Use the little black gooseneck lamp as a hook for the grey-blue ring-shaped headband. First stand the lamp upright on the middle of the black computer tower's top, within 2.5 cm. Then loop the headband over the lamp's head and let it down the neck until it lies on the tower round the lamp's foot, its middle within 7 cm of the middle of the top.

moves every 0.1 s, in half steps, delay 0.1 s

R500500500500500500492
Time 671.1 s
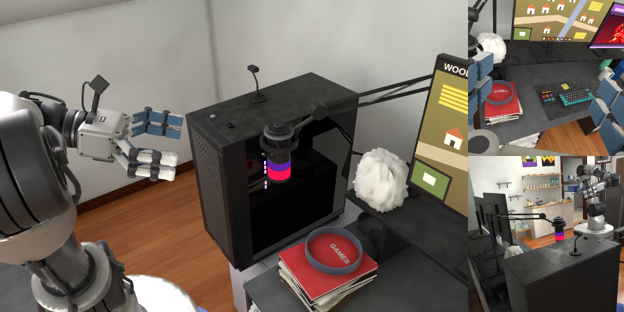C534 R469585386596529503505496400120e445543314

R496502507499500502500
R489508517499500504484
R482514531500498507500
R473518545500496512486
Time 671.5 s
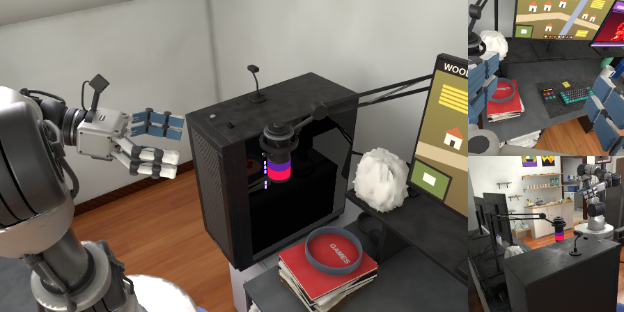C534 R467586389595531503505496400107e444542316

R464524562497496515500
R457530577497494519488
R453534586497492522500
R455532590497490522487
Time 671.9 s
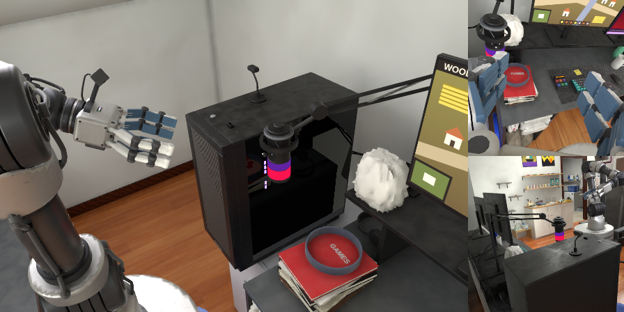C534 R459592403590543506509495401091e437538328

R460530591497490522500
R461528596499488523488
R464526598499486523500
R471522598498486525488
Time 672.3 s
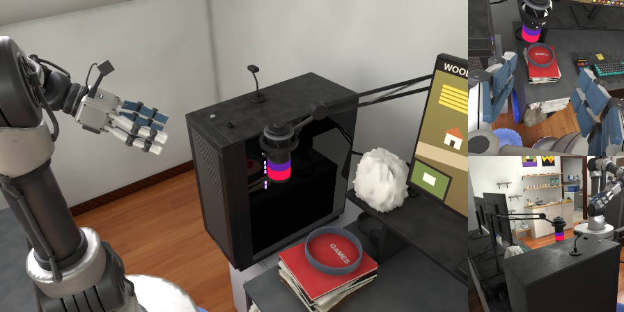C534 R450598424581557511517495402075e429535343

R481516602498484525500
R489512605499482523500
R500506605499482521500
R514498603499482521500
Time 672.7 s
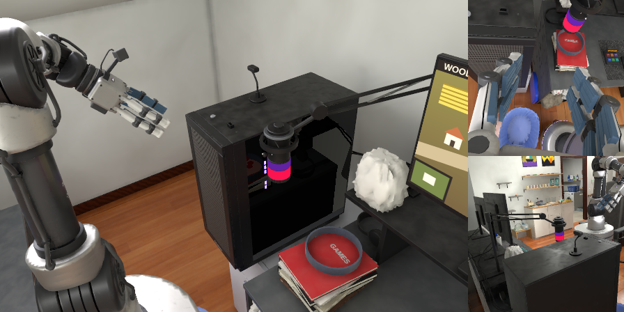C534 R447602446568571517528496404066e425536357

R530488601500480519500
R544480593501480513500
R556474587503480509500
R563472579504482505500
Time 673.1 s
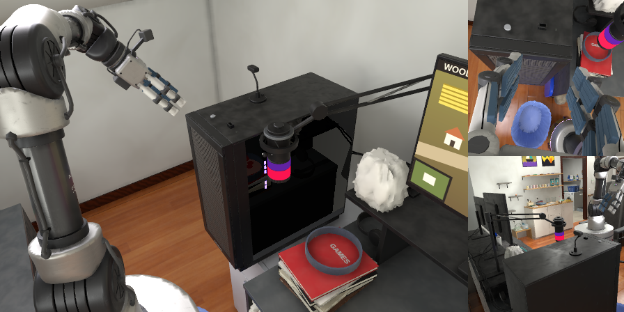C534 R454599467556579524541499409066e425538369

R569470577504484501500
R572470576507486497500
R570472579509490494500
R567478580510492488500
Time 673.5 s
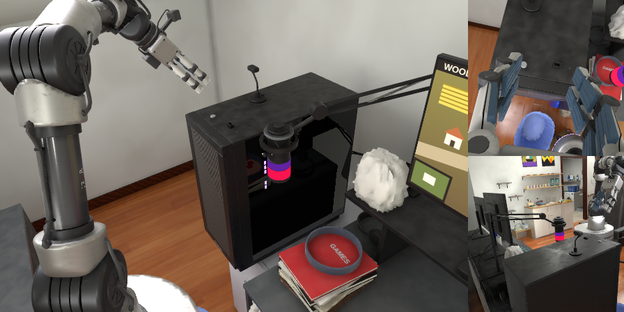C534 R468594484552579533550502414066e429542380

R564486585511494483500
R562492588511498479500
R556500587513502477500
R551506586511504476500
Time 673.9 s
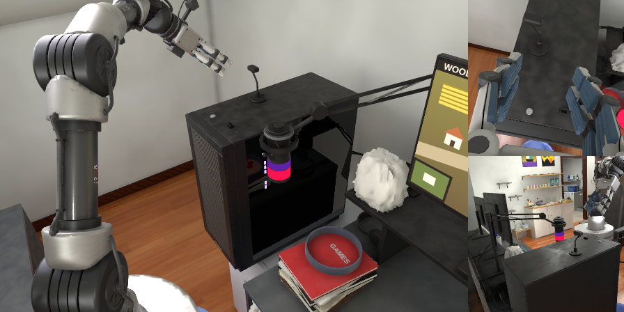C534 R482591503560570539552502415066e433549394

R546512576510504478500
R540516562508504481500
R530514541506504487500
R522512524505502492500
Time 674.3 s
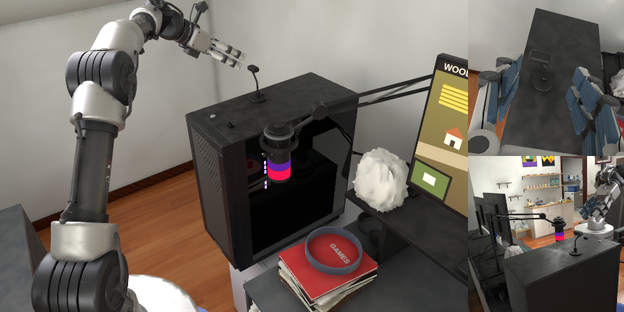C534 R491595518570558540550500413066e435561409

R514506512
hold
hold
R501502503
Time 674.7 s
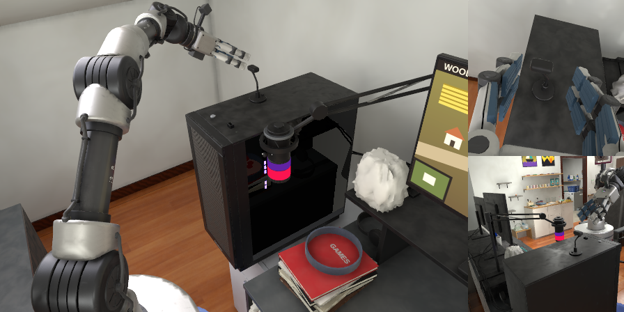C534 R494596520572556541549500413066e436565413

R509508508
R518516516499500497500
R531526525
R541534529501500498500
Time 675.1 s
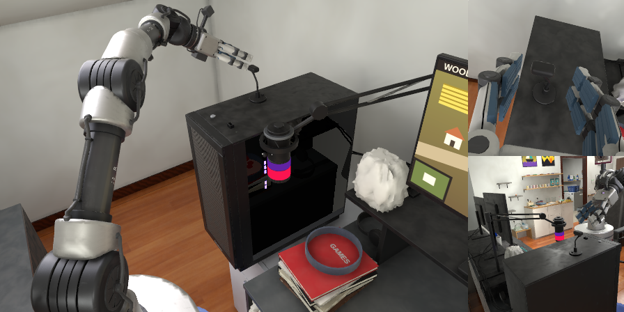C534 R496598523573555541549500413066e437567415

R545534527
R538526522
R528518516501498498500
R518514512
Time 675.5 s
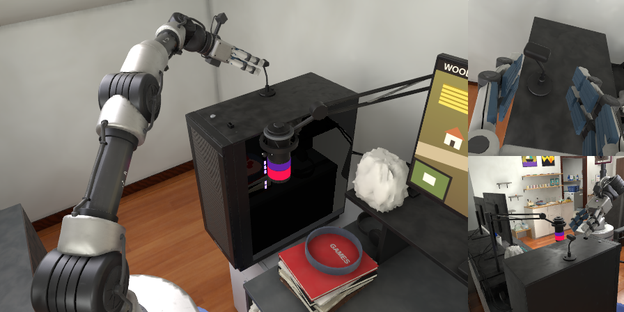C534 R505605528573555541549500413066e442577421

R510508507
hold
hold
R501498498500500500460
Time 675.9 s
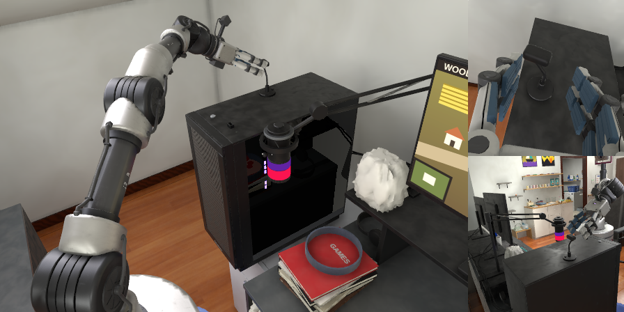C534 R507607529573554542550500413066e443580422

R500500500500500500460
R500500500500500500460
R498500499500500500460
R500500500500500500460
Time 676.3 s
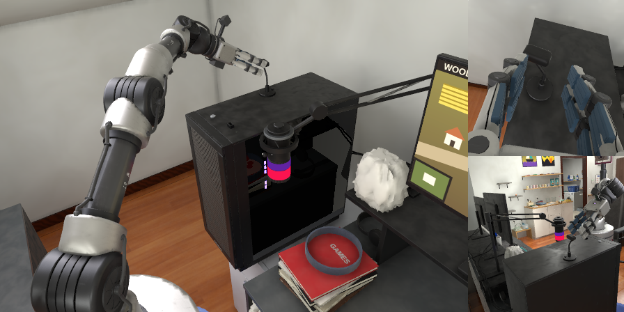C534 R507606529573554542550500413049e443580422

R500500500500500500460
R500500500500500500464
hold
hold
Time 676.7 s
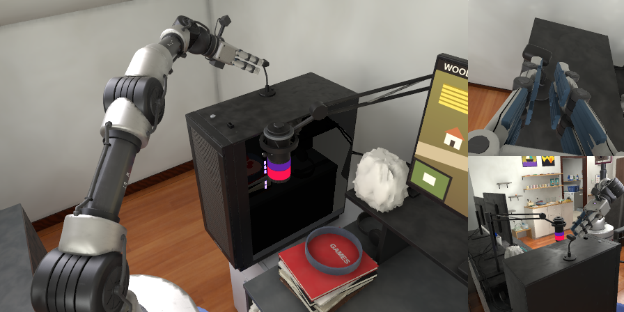C534 R507606529573554542550500413014e443580422

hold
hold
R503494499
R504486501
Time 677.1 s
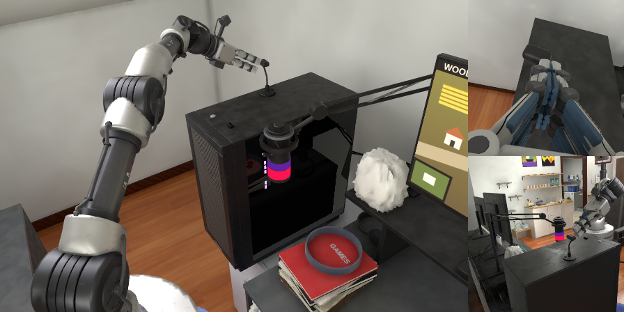C534 R507606529573554542550500413000e443580422

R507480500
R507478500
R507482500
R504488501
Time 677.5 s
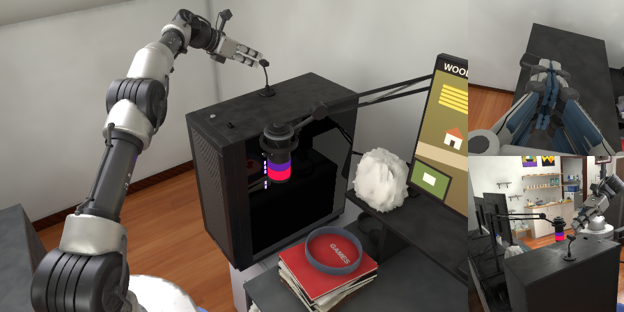C534 R508602529573554542550500413000e444581423

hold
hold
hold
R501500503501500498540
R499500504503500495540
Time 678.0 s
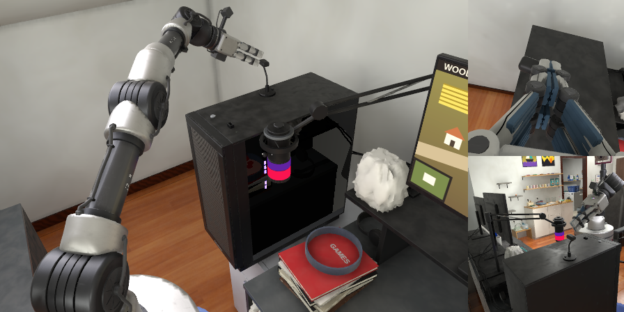C534 R509601529573554542550500413000e444583424

R496502507505498492540
R495502508508496488540
R495502511509496487540
R494504513509496487540
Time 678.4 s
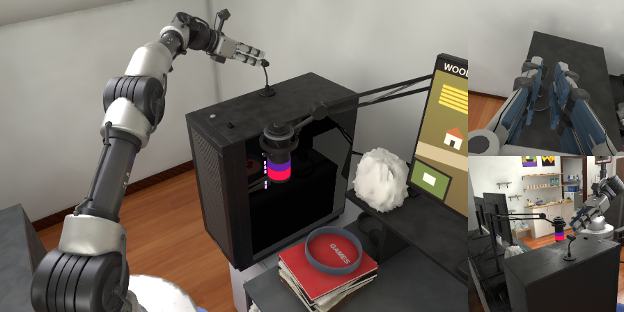C534 R508601530575548545551500414022e443579422

R496506514508496488534
R501504513507498490500
R508506513504498493500
R513510513
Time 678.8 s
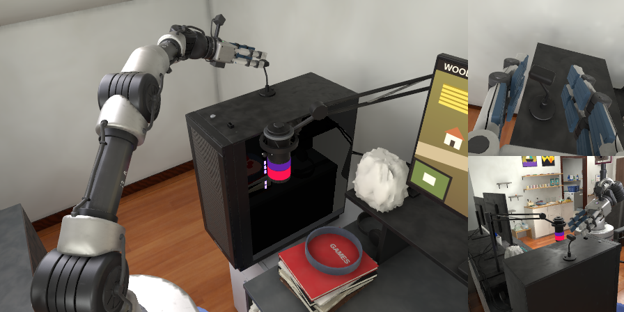C534 R508602533578538549553500415057e442577421

R518510512
R521510511
R523508513
R520510513
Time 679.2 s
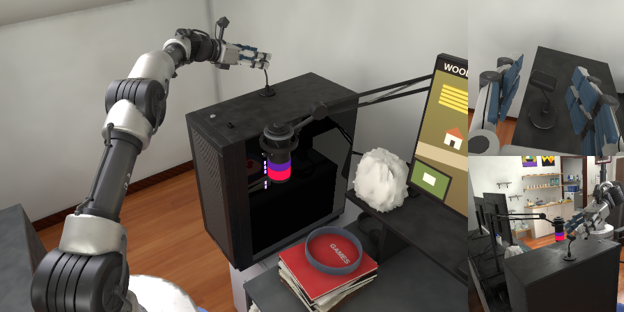C534 R511604536578537550553500416064e444582424

R518510512
R515508510
R510504507
hold
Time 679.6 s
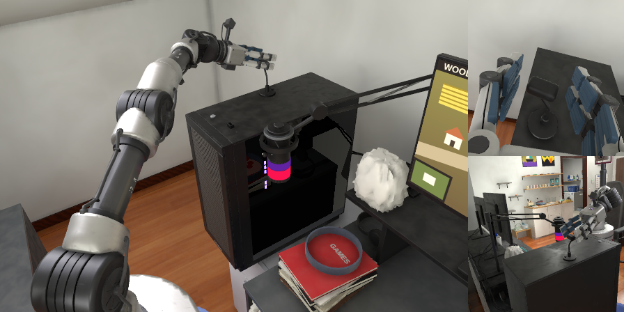C534 R515606538578538550553500416064e446590427

hold
R500500500500500500460
R500500500500500500460
R500500500498500499460
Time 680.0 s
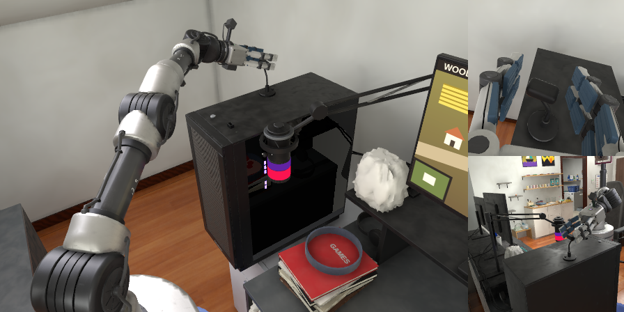C534 R516606539578537550554500416064e447592427

R500500500500500500460
R500500500500500500460
R500500500500500500460
R500500500500500500490
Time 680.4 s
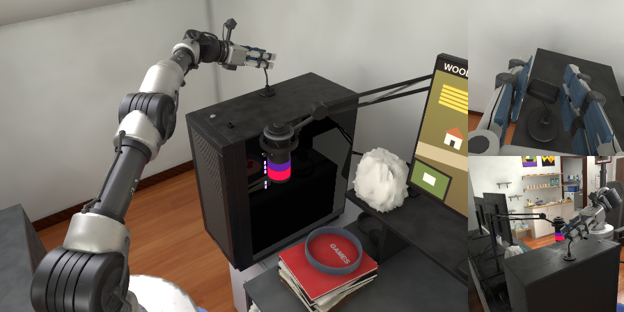C534 R516606539578537550554500416043e447592427

R500500500500500500490
R500498500500500500490
R501488496
R504478491
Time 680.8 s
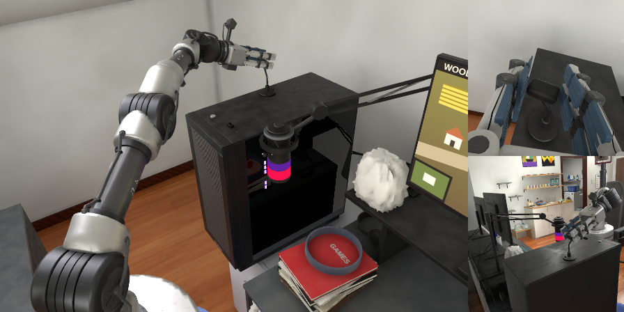C534 R516606539578537550554500416043e447592428

R505472489
R505474492
R503484495
hold
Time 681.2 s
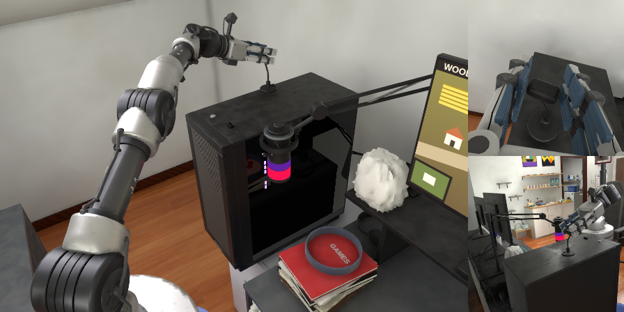C534 R517601537578537550554500416043e447589426

hold
hold
R505498496
R510496492500498500500
R517494485499496502500
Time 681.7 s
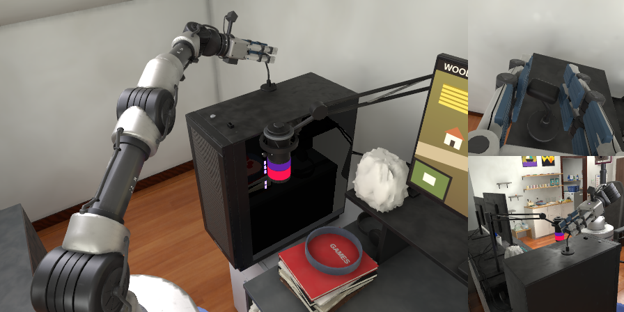C534 R517601537578537550554500416043e447588425

R522492481499494502500
R526496474499490502500
R530504469500486500500
R527512470500486500500
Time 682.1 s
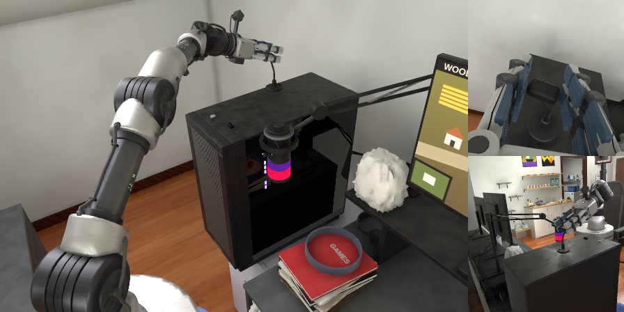C534 R522600533576538553557500418043e450578420

R521520475500486500500
R513522484500490500500
R508522491500494500500
R506518494500496500500
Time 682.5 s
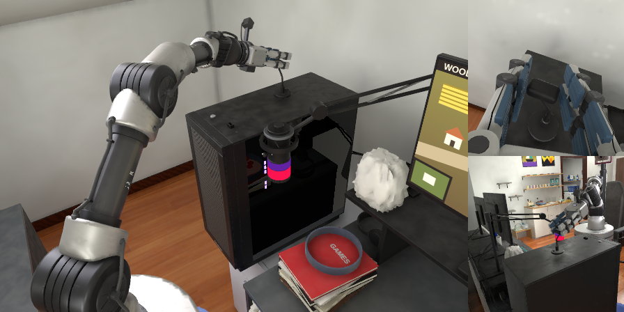C534 R527603528570537561566500424043e452569412

R504516498
hold
hold
hold
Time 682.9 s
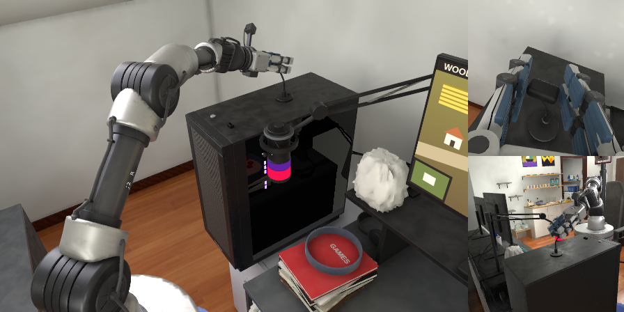C534 R528606527569537562567500426043e453569412

hold
R500502500500500500524
hold
hold
hold
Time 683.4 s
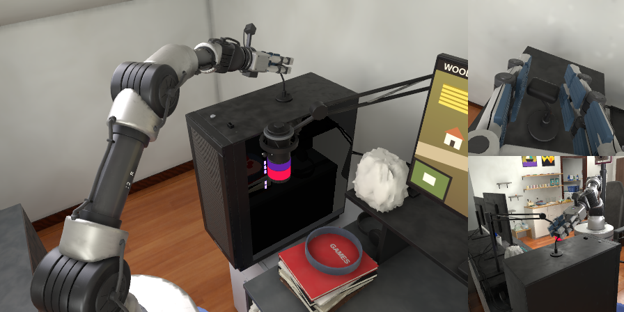C534 R528607527569537562567500426048e453569412

hold
hold
hold
hold
R491494492
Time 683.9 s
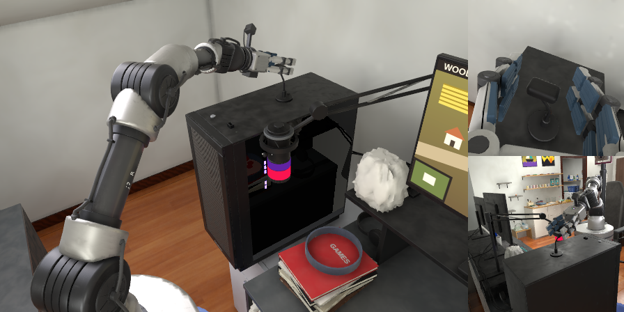C534 R528607527569537562567500426067e453569412

R480488482
R467480466499500502500
R460476452496502502500
R461470432493506507500
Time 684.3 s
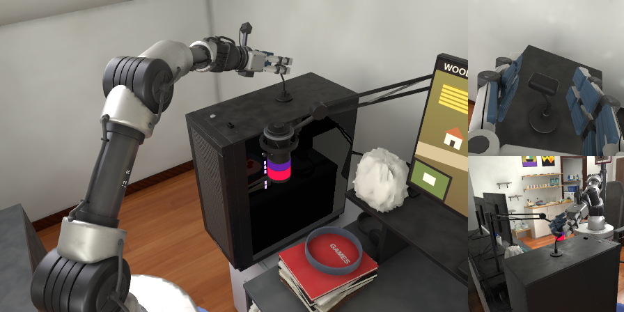C534 R524604523569538562567500426067e451564408

R466470413488510514500
R476474401484514521500
R487482396480516523500
R496488392478518526500
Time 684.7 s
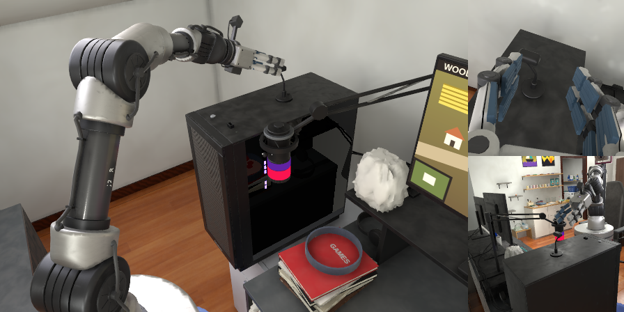C534 R516598506569548555562500422067e445551395

R501490393480518527500
R506488392481518528500
R509490391483518530500
R512490391484516528500
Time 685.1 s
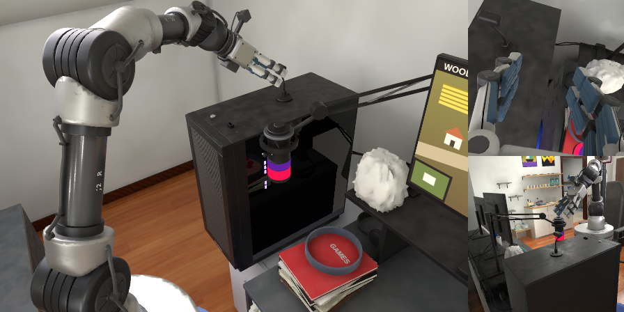C534 R516595482564567538551500414067e443544383

R515492393486516525500
R521490392489516524500
R524490391491516521470
R529492394493514517500
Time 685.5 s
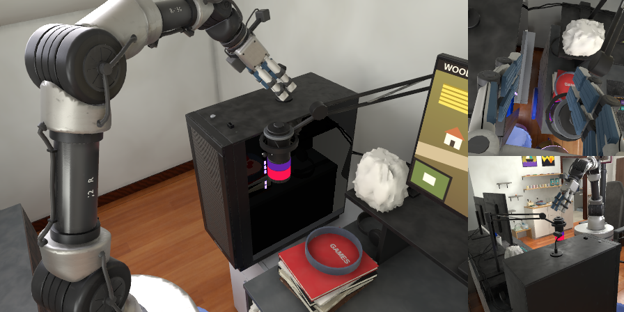C534 R519593459553581525541500409067e443541373

R531496394494514513500
R535504399497514508500
R537514400498514503500
R536530404498514499500
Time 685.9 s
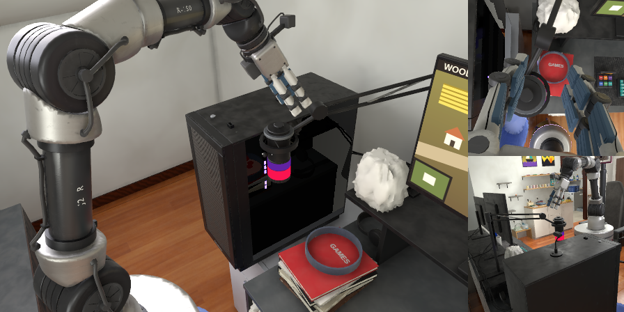C534 R526592436547586517532501405048e442538363

R533548414501516496500
R528568428500516493500
R524582442499516490500
R521594457498514492500
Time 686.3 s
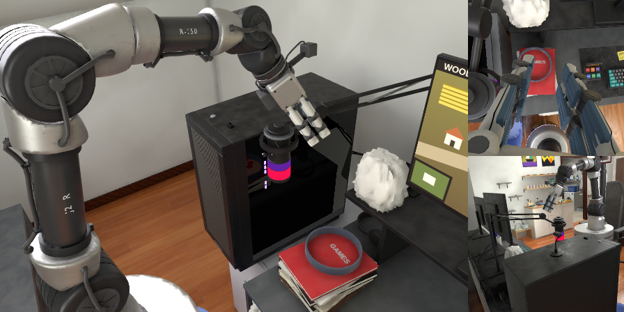C534 R533602417551585512521501402037e439537357

R520600465500510493500
R523604477499508494500
R525604483
R529604493499502497500
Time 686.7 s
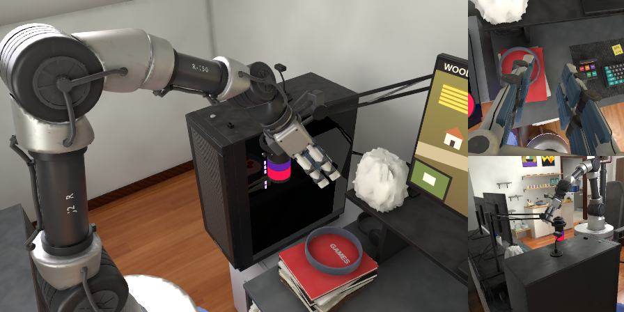C534 R538624409556582507513500401037e442537359

R532604499501500498500
R533606505500496500500
R533602507499494502500
R535602509501494503500
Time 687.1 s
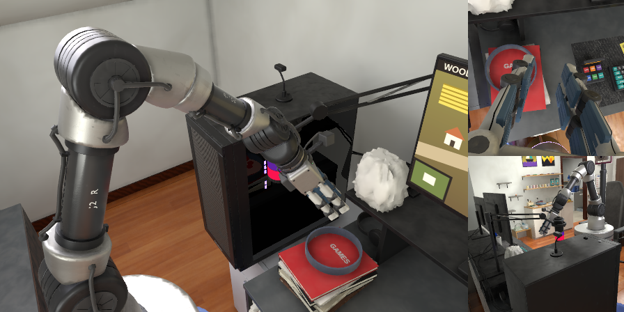C534 R545646408557582507513499401037e456542367

R536602511502494504500
R535602513499492504500
R533596512499492504500
R526588512501494503500
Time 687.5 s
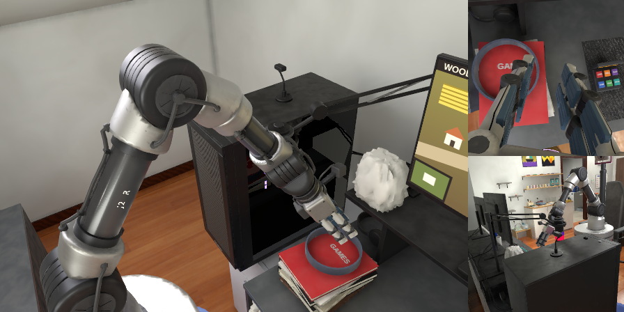C534 R553668410554584509518500402037e472553375

R520576510501494503500
R514558507
R508544505
R504528505
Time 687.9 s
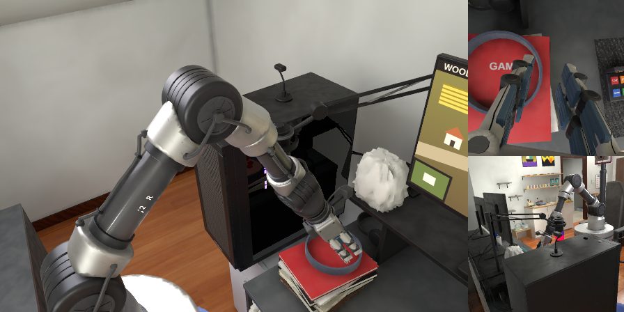C534 R557685411552585511521500402037e483563380

R501518503500498500500
R502508501
hold
hold
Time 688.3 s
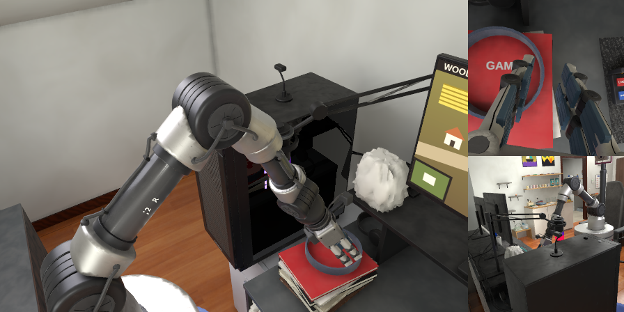C534 R558689412552585512522500403037e485566381

hold
R502510501
R506520502
R508532503
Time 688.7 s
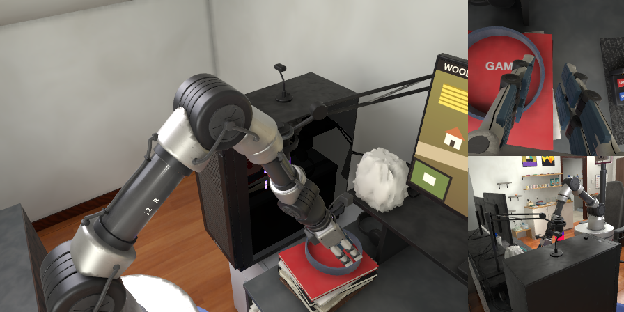C534 R558691412552585512522500403037e486567382

R509538504
R506542502
R504542501
R502536501
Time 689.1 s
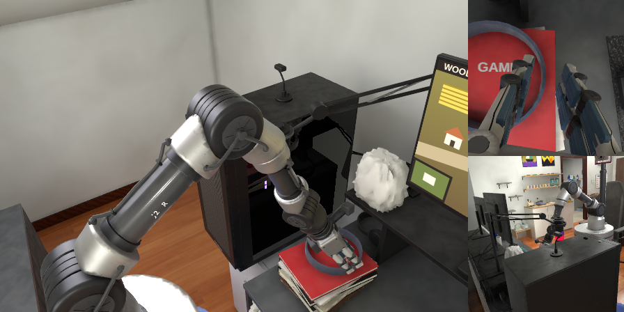C534 R560699413552585512522500403037e490573384

R499530502
R499522502
R500518500
hold
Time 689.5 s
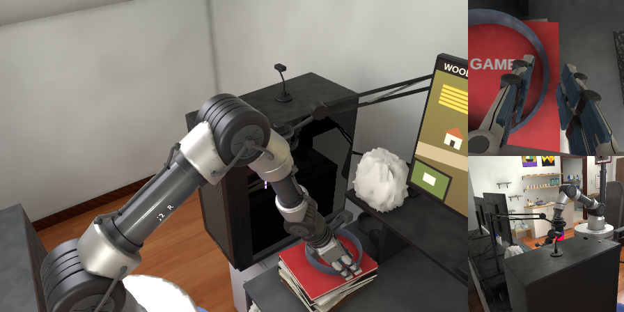C534 R560705413552585512522500403037e493578386

hold
R500500500
R500500500500500500464
hold
R500500500
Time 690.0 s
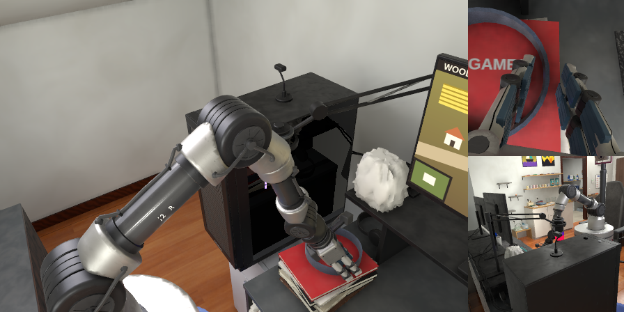C534 R560706413552585512522500403037e493579386

hold
hold
hold
hold
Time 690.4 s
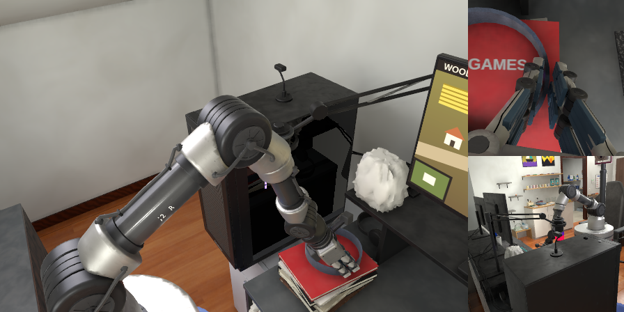C534 R560706413552585512522500403009e493579386

hold
hold
hold
hold
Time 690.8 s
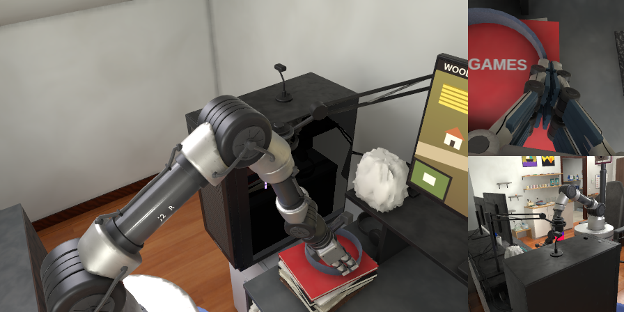C534 R560706413552585512522500403000e493579386

hold
R498488499
R497474498
R493460496
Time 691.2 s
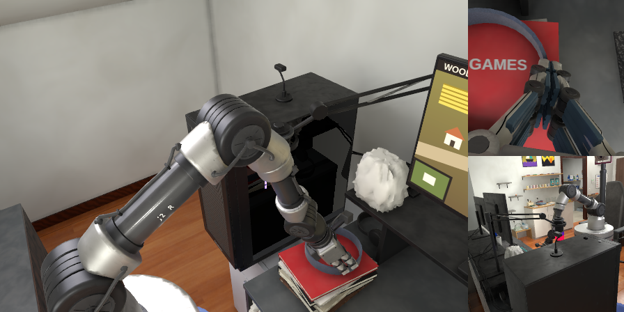C534 R560704413552585512522500403000e493578386

R493454496
R493460496
R495474497
R498488499
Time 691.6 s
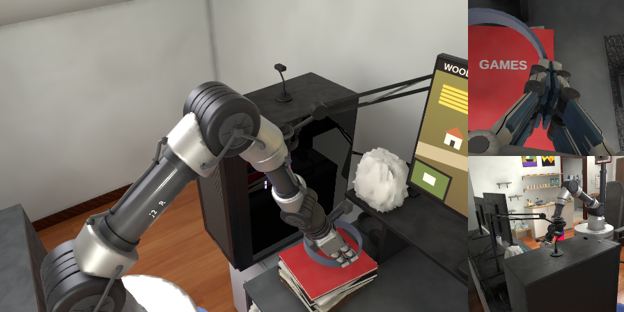C534 R558696412552585512522500403000e489571383

hold
hold
hold
R498490499
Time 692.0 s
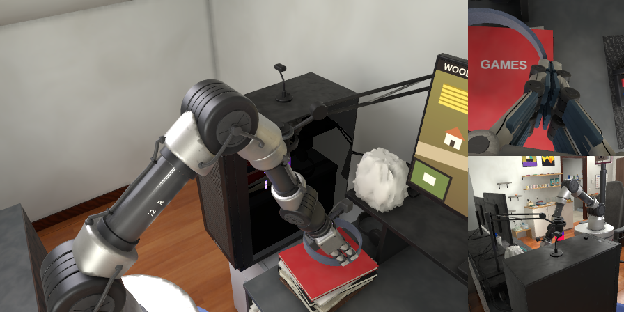C534 R558695412552585512522500403000e488570383

R498478496500502500500
R493462488500504500500
R490450482501506498500
R488438475501508498500
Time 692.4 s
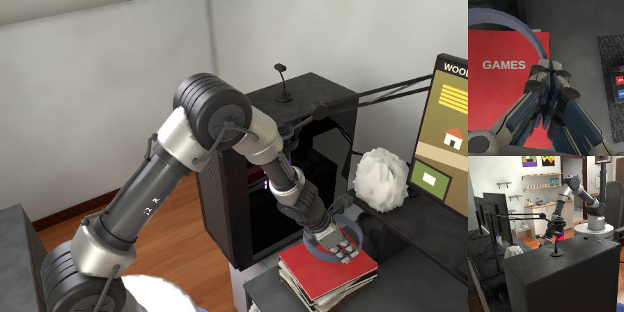C534 R557688410552585511520500402000e486566381

R484428470499510497500
R483424467498512499500
R481422466500512500500
R480420465500512500500
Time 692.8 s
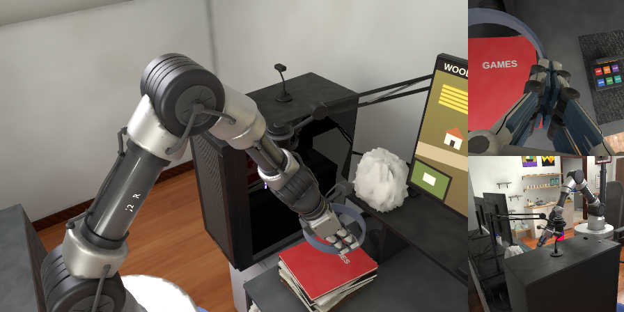C534 R554672404554584507513500401000e476555375

R481418464499512497500
R479410462499512497500
R477406461498512499500
R475404465500510500500
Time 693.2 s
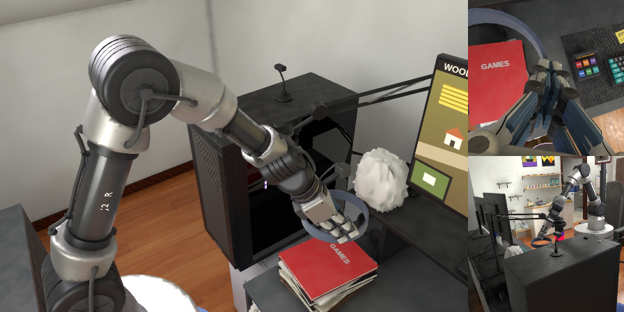C534 R549653396556583502504500400000e463545367

R474402466500510500500
R475400469
R476400475499504502500
R477396480
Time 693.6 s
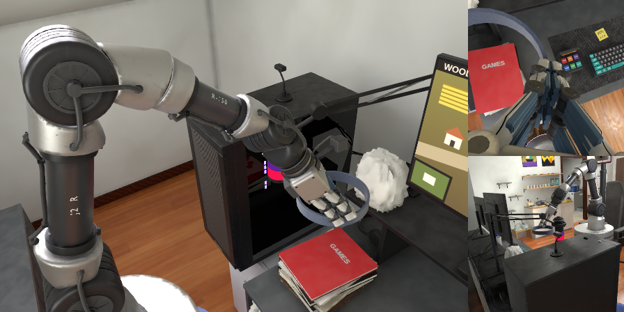C534 R543632389556583499499500400000e447538357

R477394487499500502500
R477396499501494503500
R476398511499490504500
R478400526500484507500
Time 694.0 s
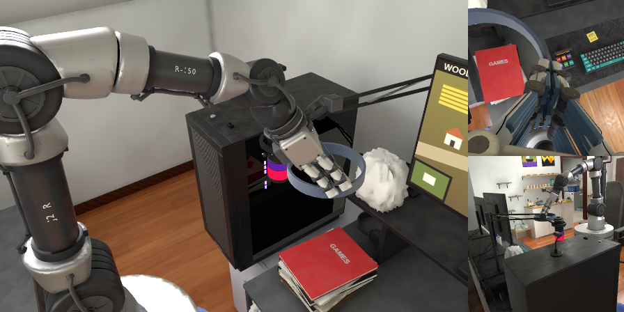C534 R538610387555583501501500400000e434536350

R477404542500480507500
R478416560499476509500
R479426572501474510500
R482440586501474510500
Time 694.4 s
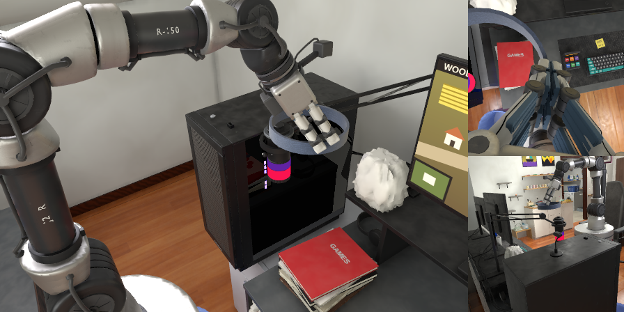C534 R533590398549587508517500401000e431535349

R482452596499476509500
R484468602499478509500
R486478606498480506500
R490486610501482503500
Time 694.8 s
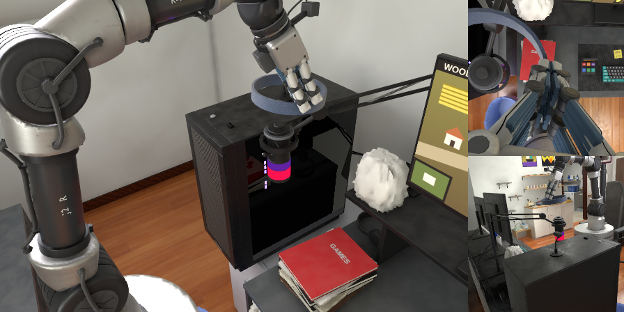C534 R529581418541590515533501406000e438536356

R493492610502484501500
R495498609503484499500
R499502607505484496500
R502506606505486492500
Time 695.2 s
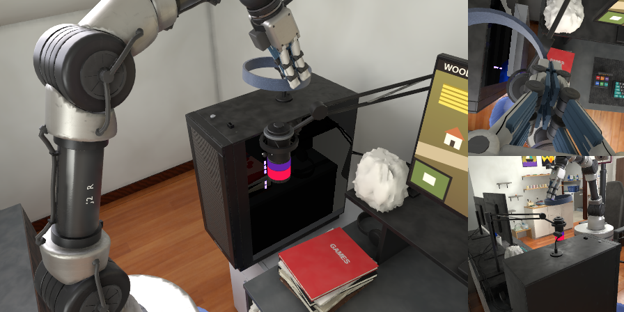C534 R527579442539590520545501410000e447540368

R505510606507486490500
R508514608509486487500
R514516607512486486500
R516516606514488483500
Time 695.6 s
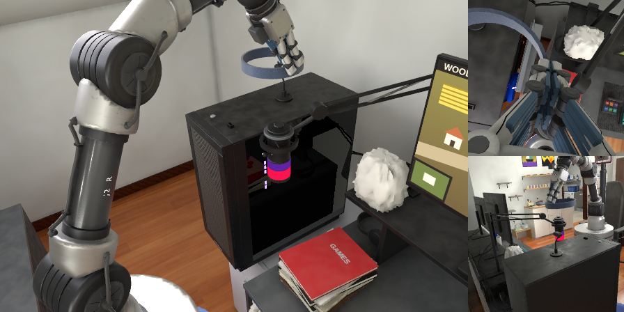C534 R528581465543586528554501416000e453546381

R518518607515488481500
R520522604515488481500
R524524602515488481500
R528524600515488481500
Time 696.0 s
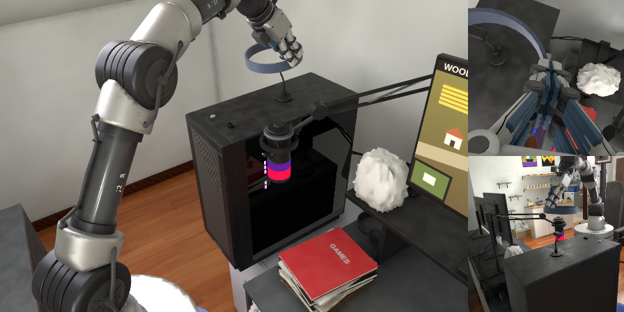C534 R532586488550576540561502421000e457554393

R528526592515490484500
R528524578510492488500
R525522560508496491500
R520516539506498494500
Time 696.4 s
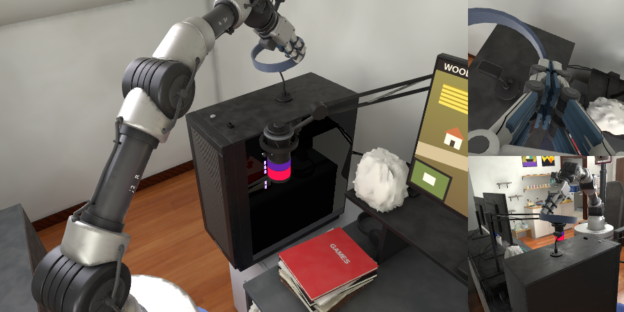C534 R538591506555567550566501425000e461565404

R511508519
R506502506
hold
hold
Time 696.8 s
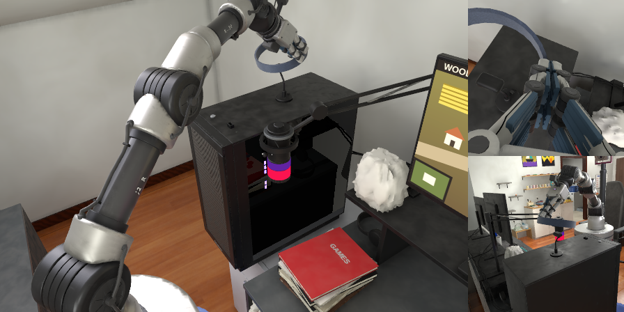C534 R540593510556565551567502426000e464572409

hold
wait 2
R503512499499500502500
R504528501499500504500
R506548502496500507500
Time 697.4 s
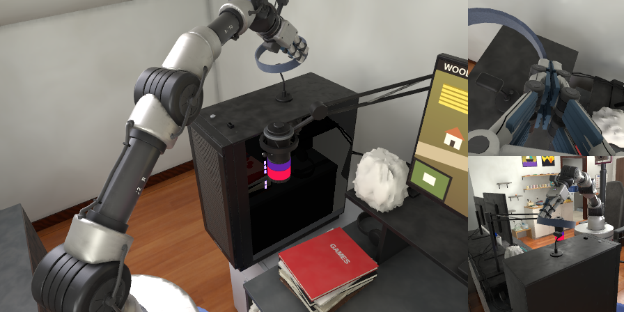C534 R540594510555566551567502426000e464572409

R504562501493500507500
R504570498491500511500
R503572492490500512500
R503572488488500514500
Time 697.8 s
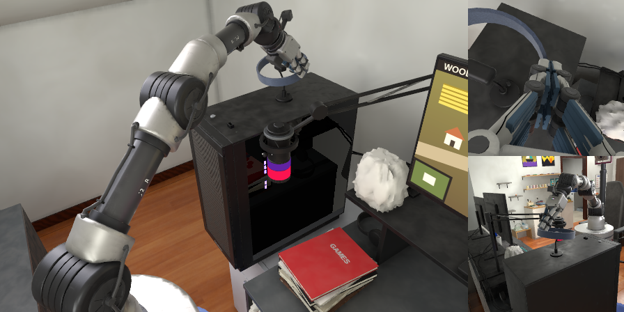C534 R541607510551571548566502425000e466576411

R500570486487500513500
R500560488488500511500
R500548493492500509500
R501534496494500506500
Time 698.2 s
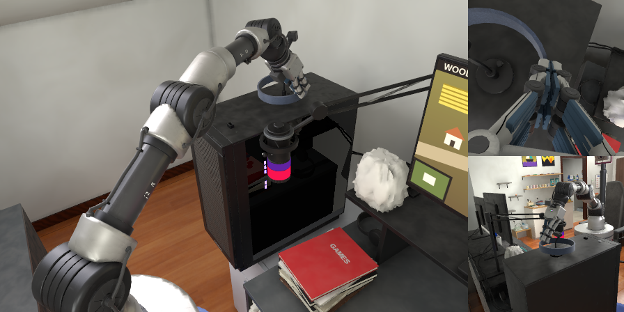C534 R541621508544580541566502425000e469582413

R501520498495500504500
hold
hold
R500500500
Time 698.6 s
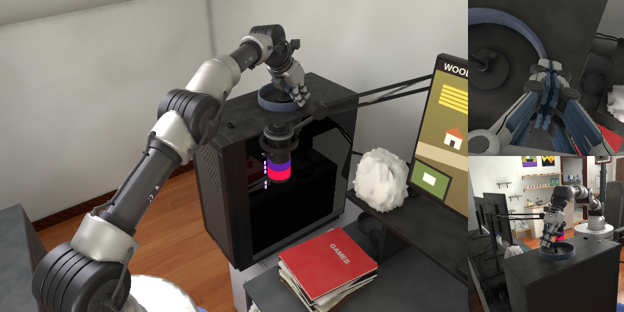C534 R542626507541583538566501425000e471587415

hold
R499500502500500500511
hold
R500500500
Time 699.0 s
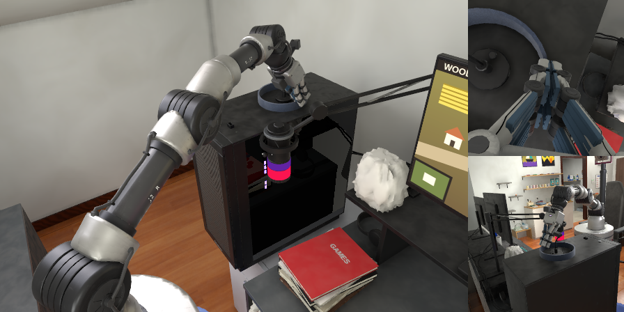C534 R542626507541583538566501425004e471587415

hold
R500498500
R496490495
R490480489
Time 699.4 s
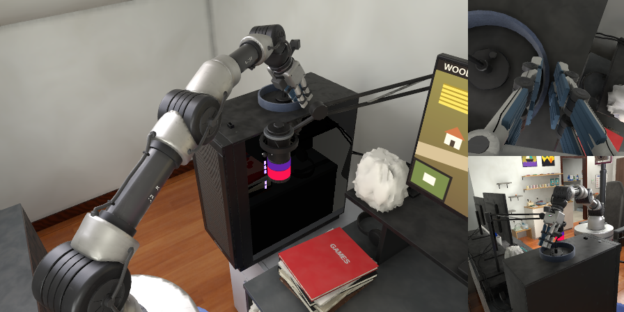C534 R542626507541583538566501425017e471587415

R486466481
R481454474
R479438467
R475428457500500500513
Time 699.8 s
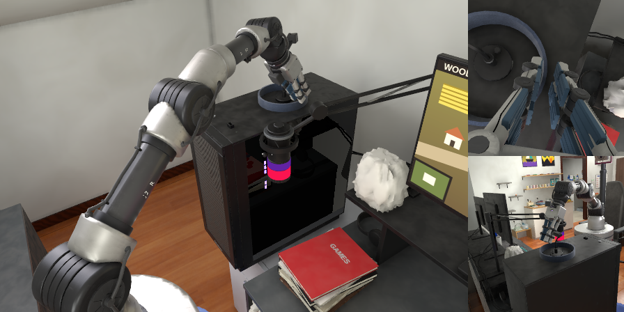C534 R539620504542583538566501425017e468577410

R475424455
R478428457500500500526
R484440463
R486450470499500502528
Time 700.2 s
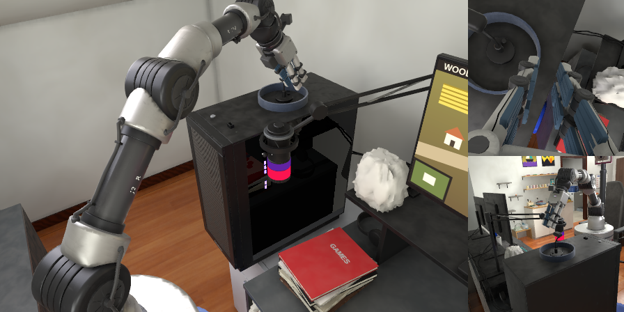C534 R534604494542582539566501425028e463564402

R490464479
R494478487
R499490494
hold
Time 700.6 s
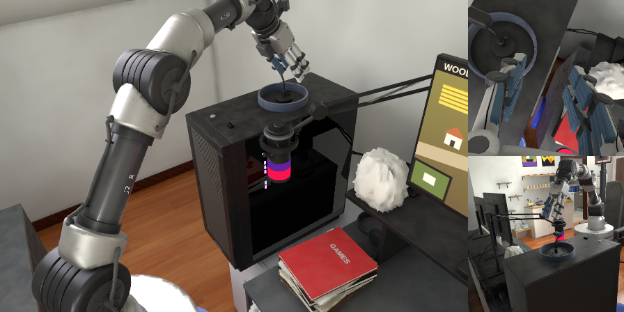C534 R531596489541582539566502425056e461559397

hold
R500502500
hold
hold
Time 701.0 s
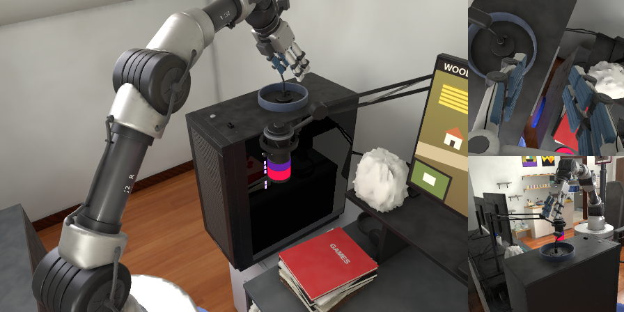C534 R531595489541583538566502425056e461559397

hold
hold
hold
hold
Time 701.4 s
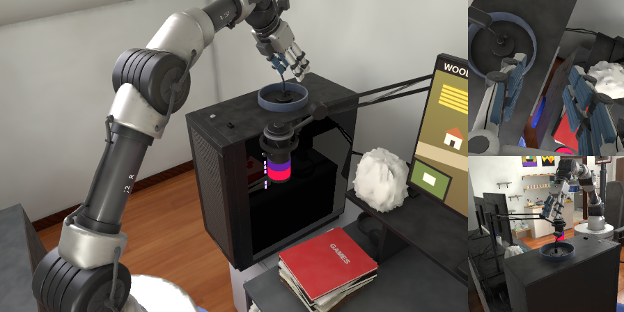C534 R531595489541583538566502425056e461559397

hold
hold
hold
hold
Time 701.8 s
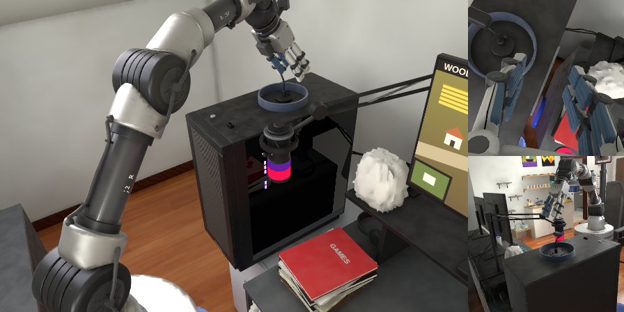C534 R531595489541583538566502425056e461559397

done
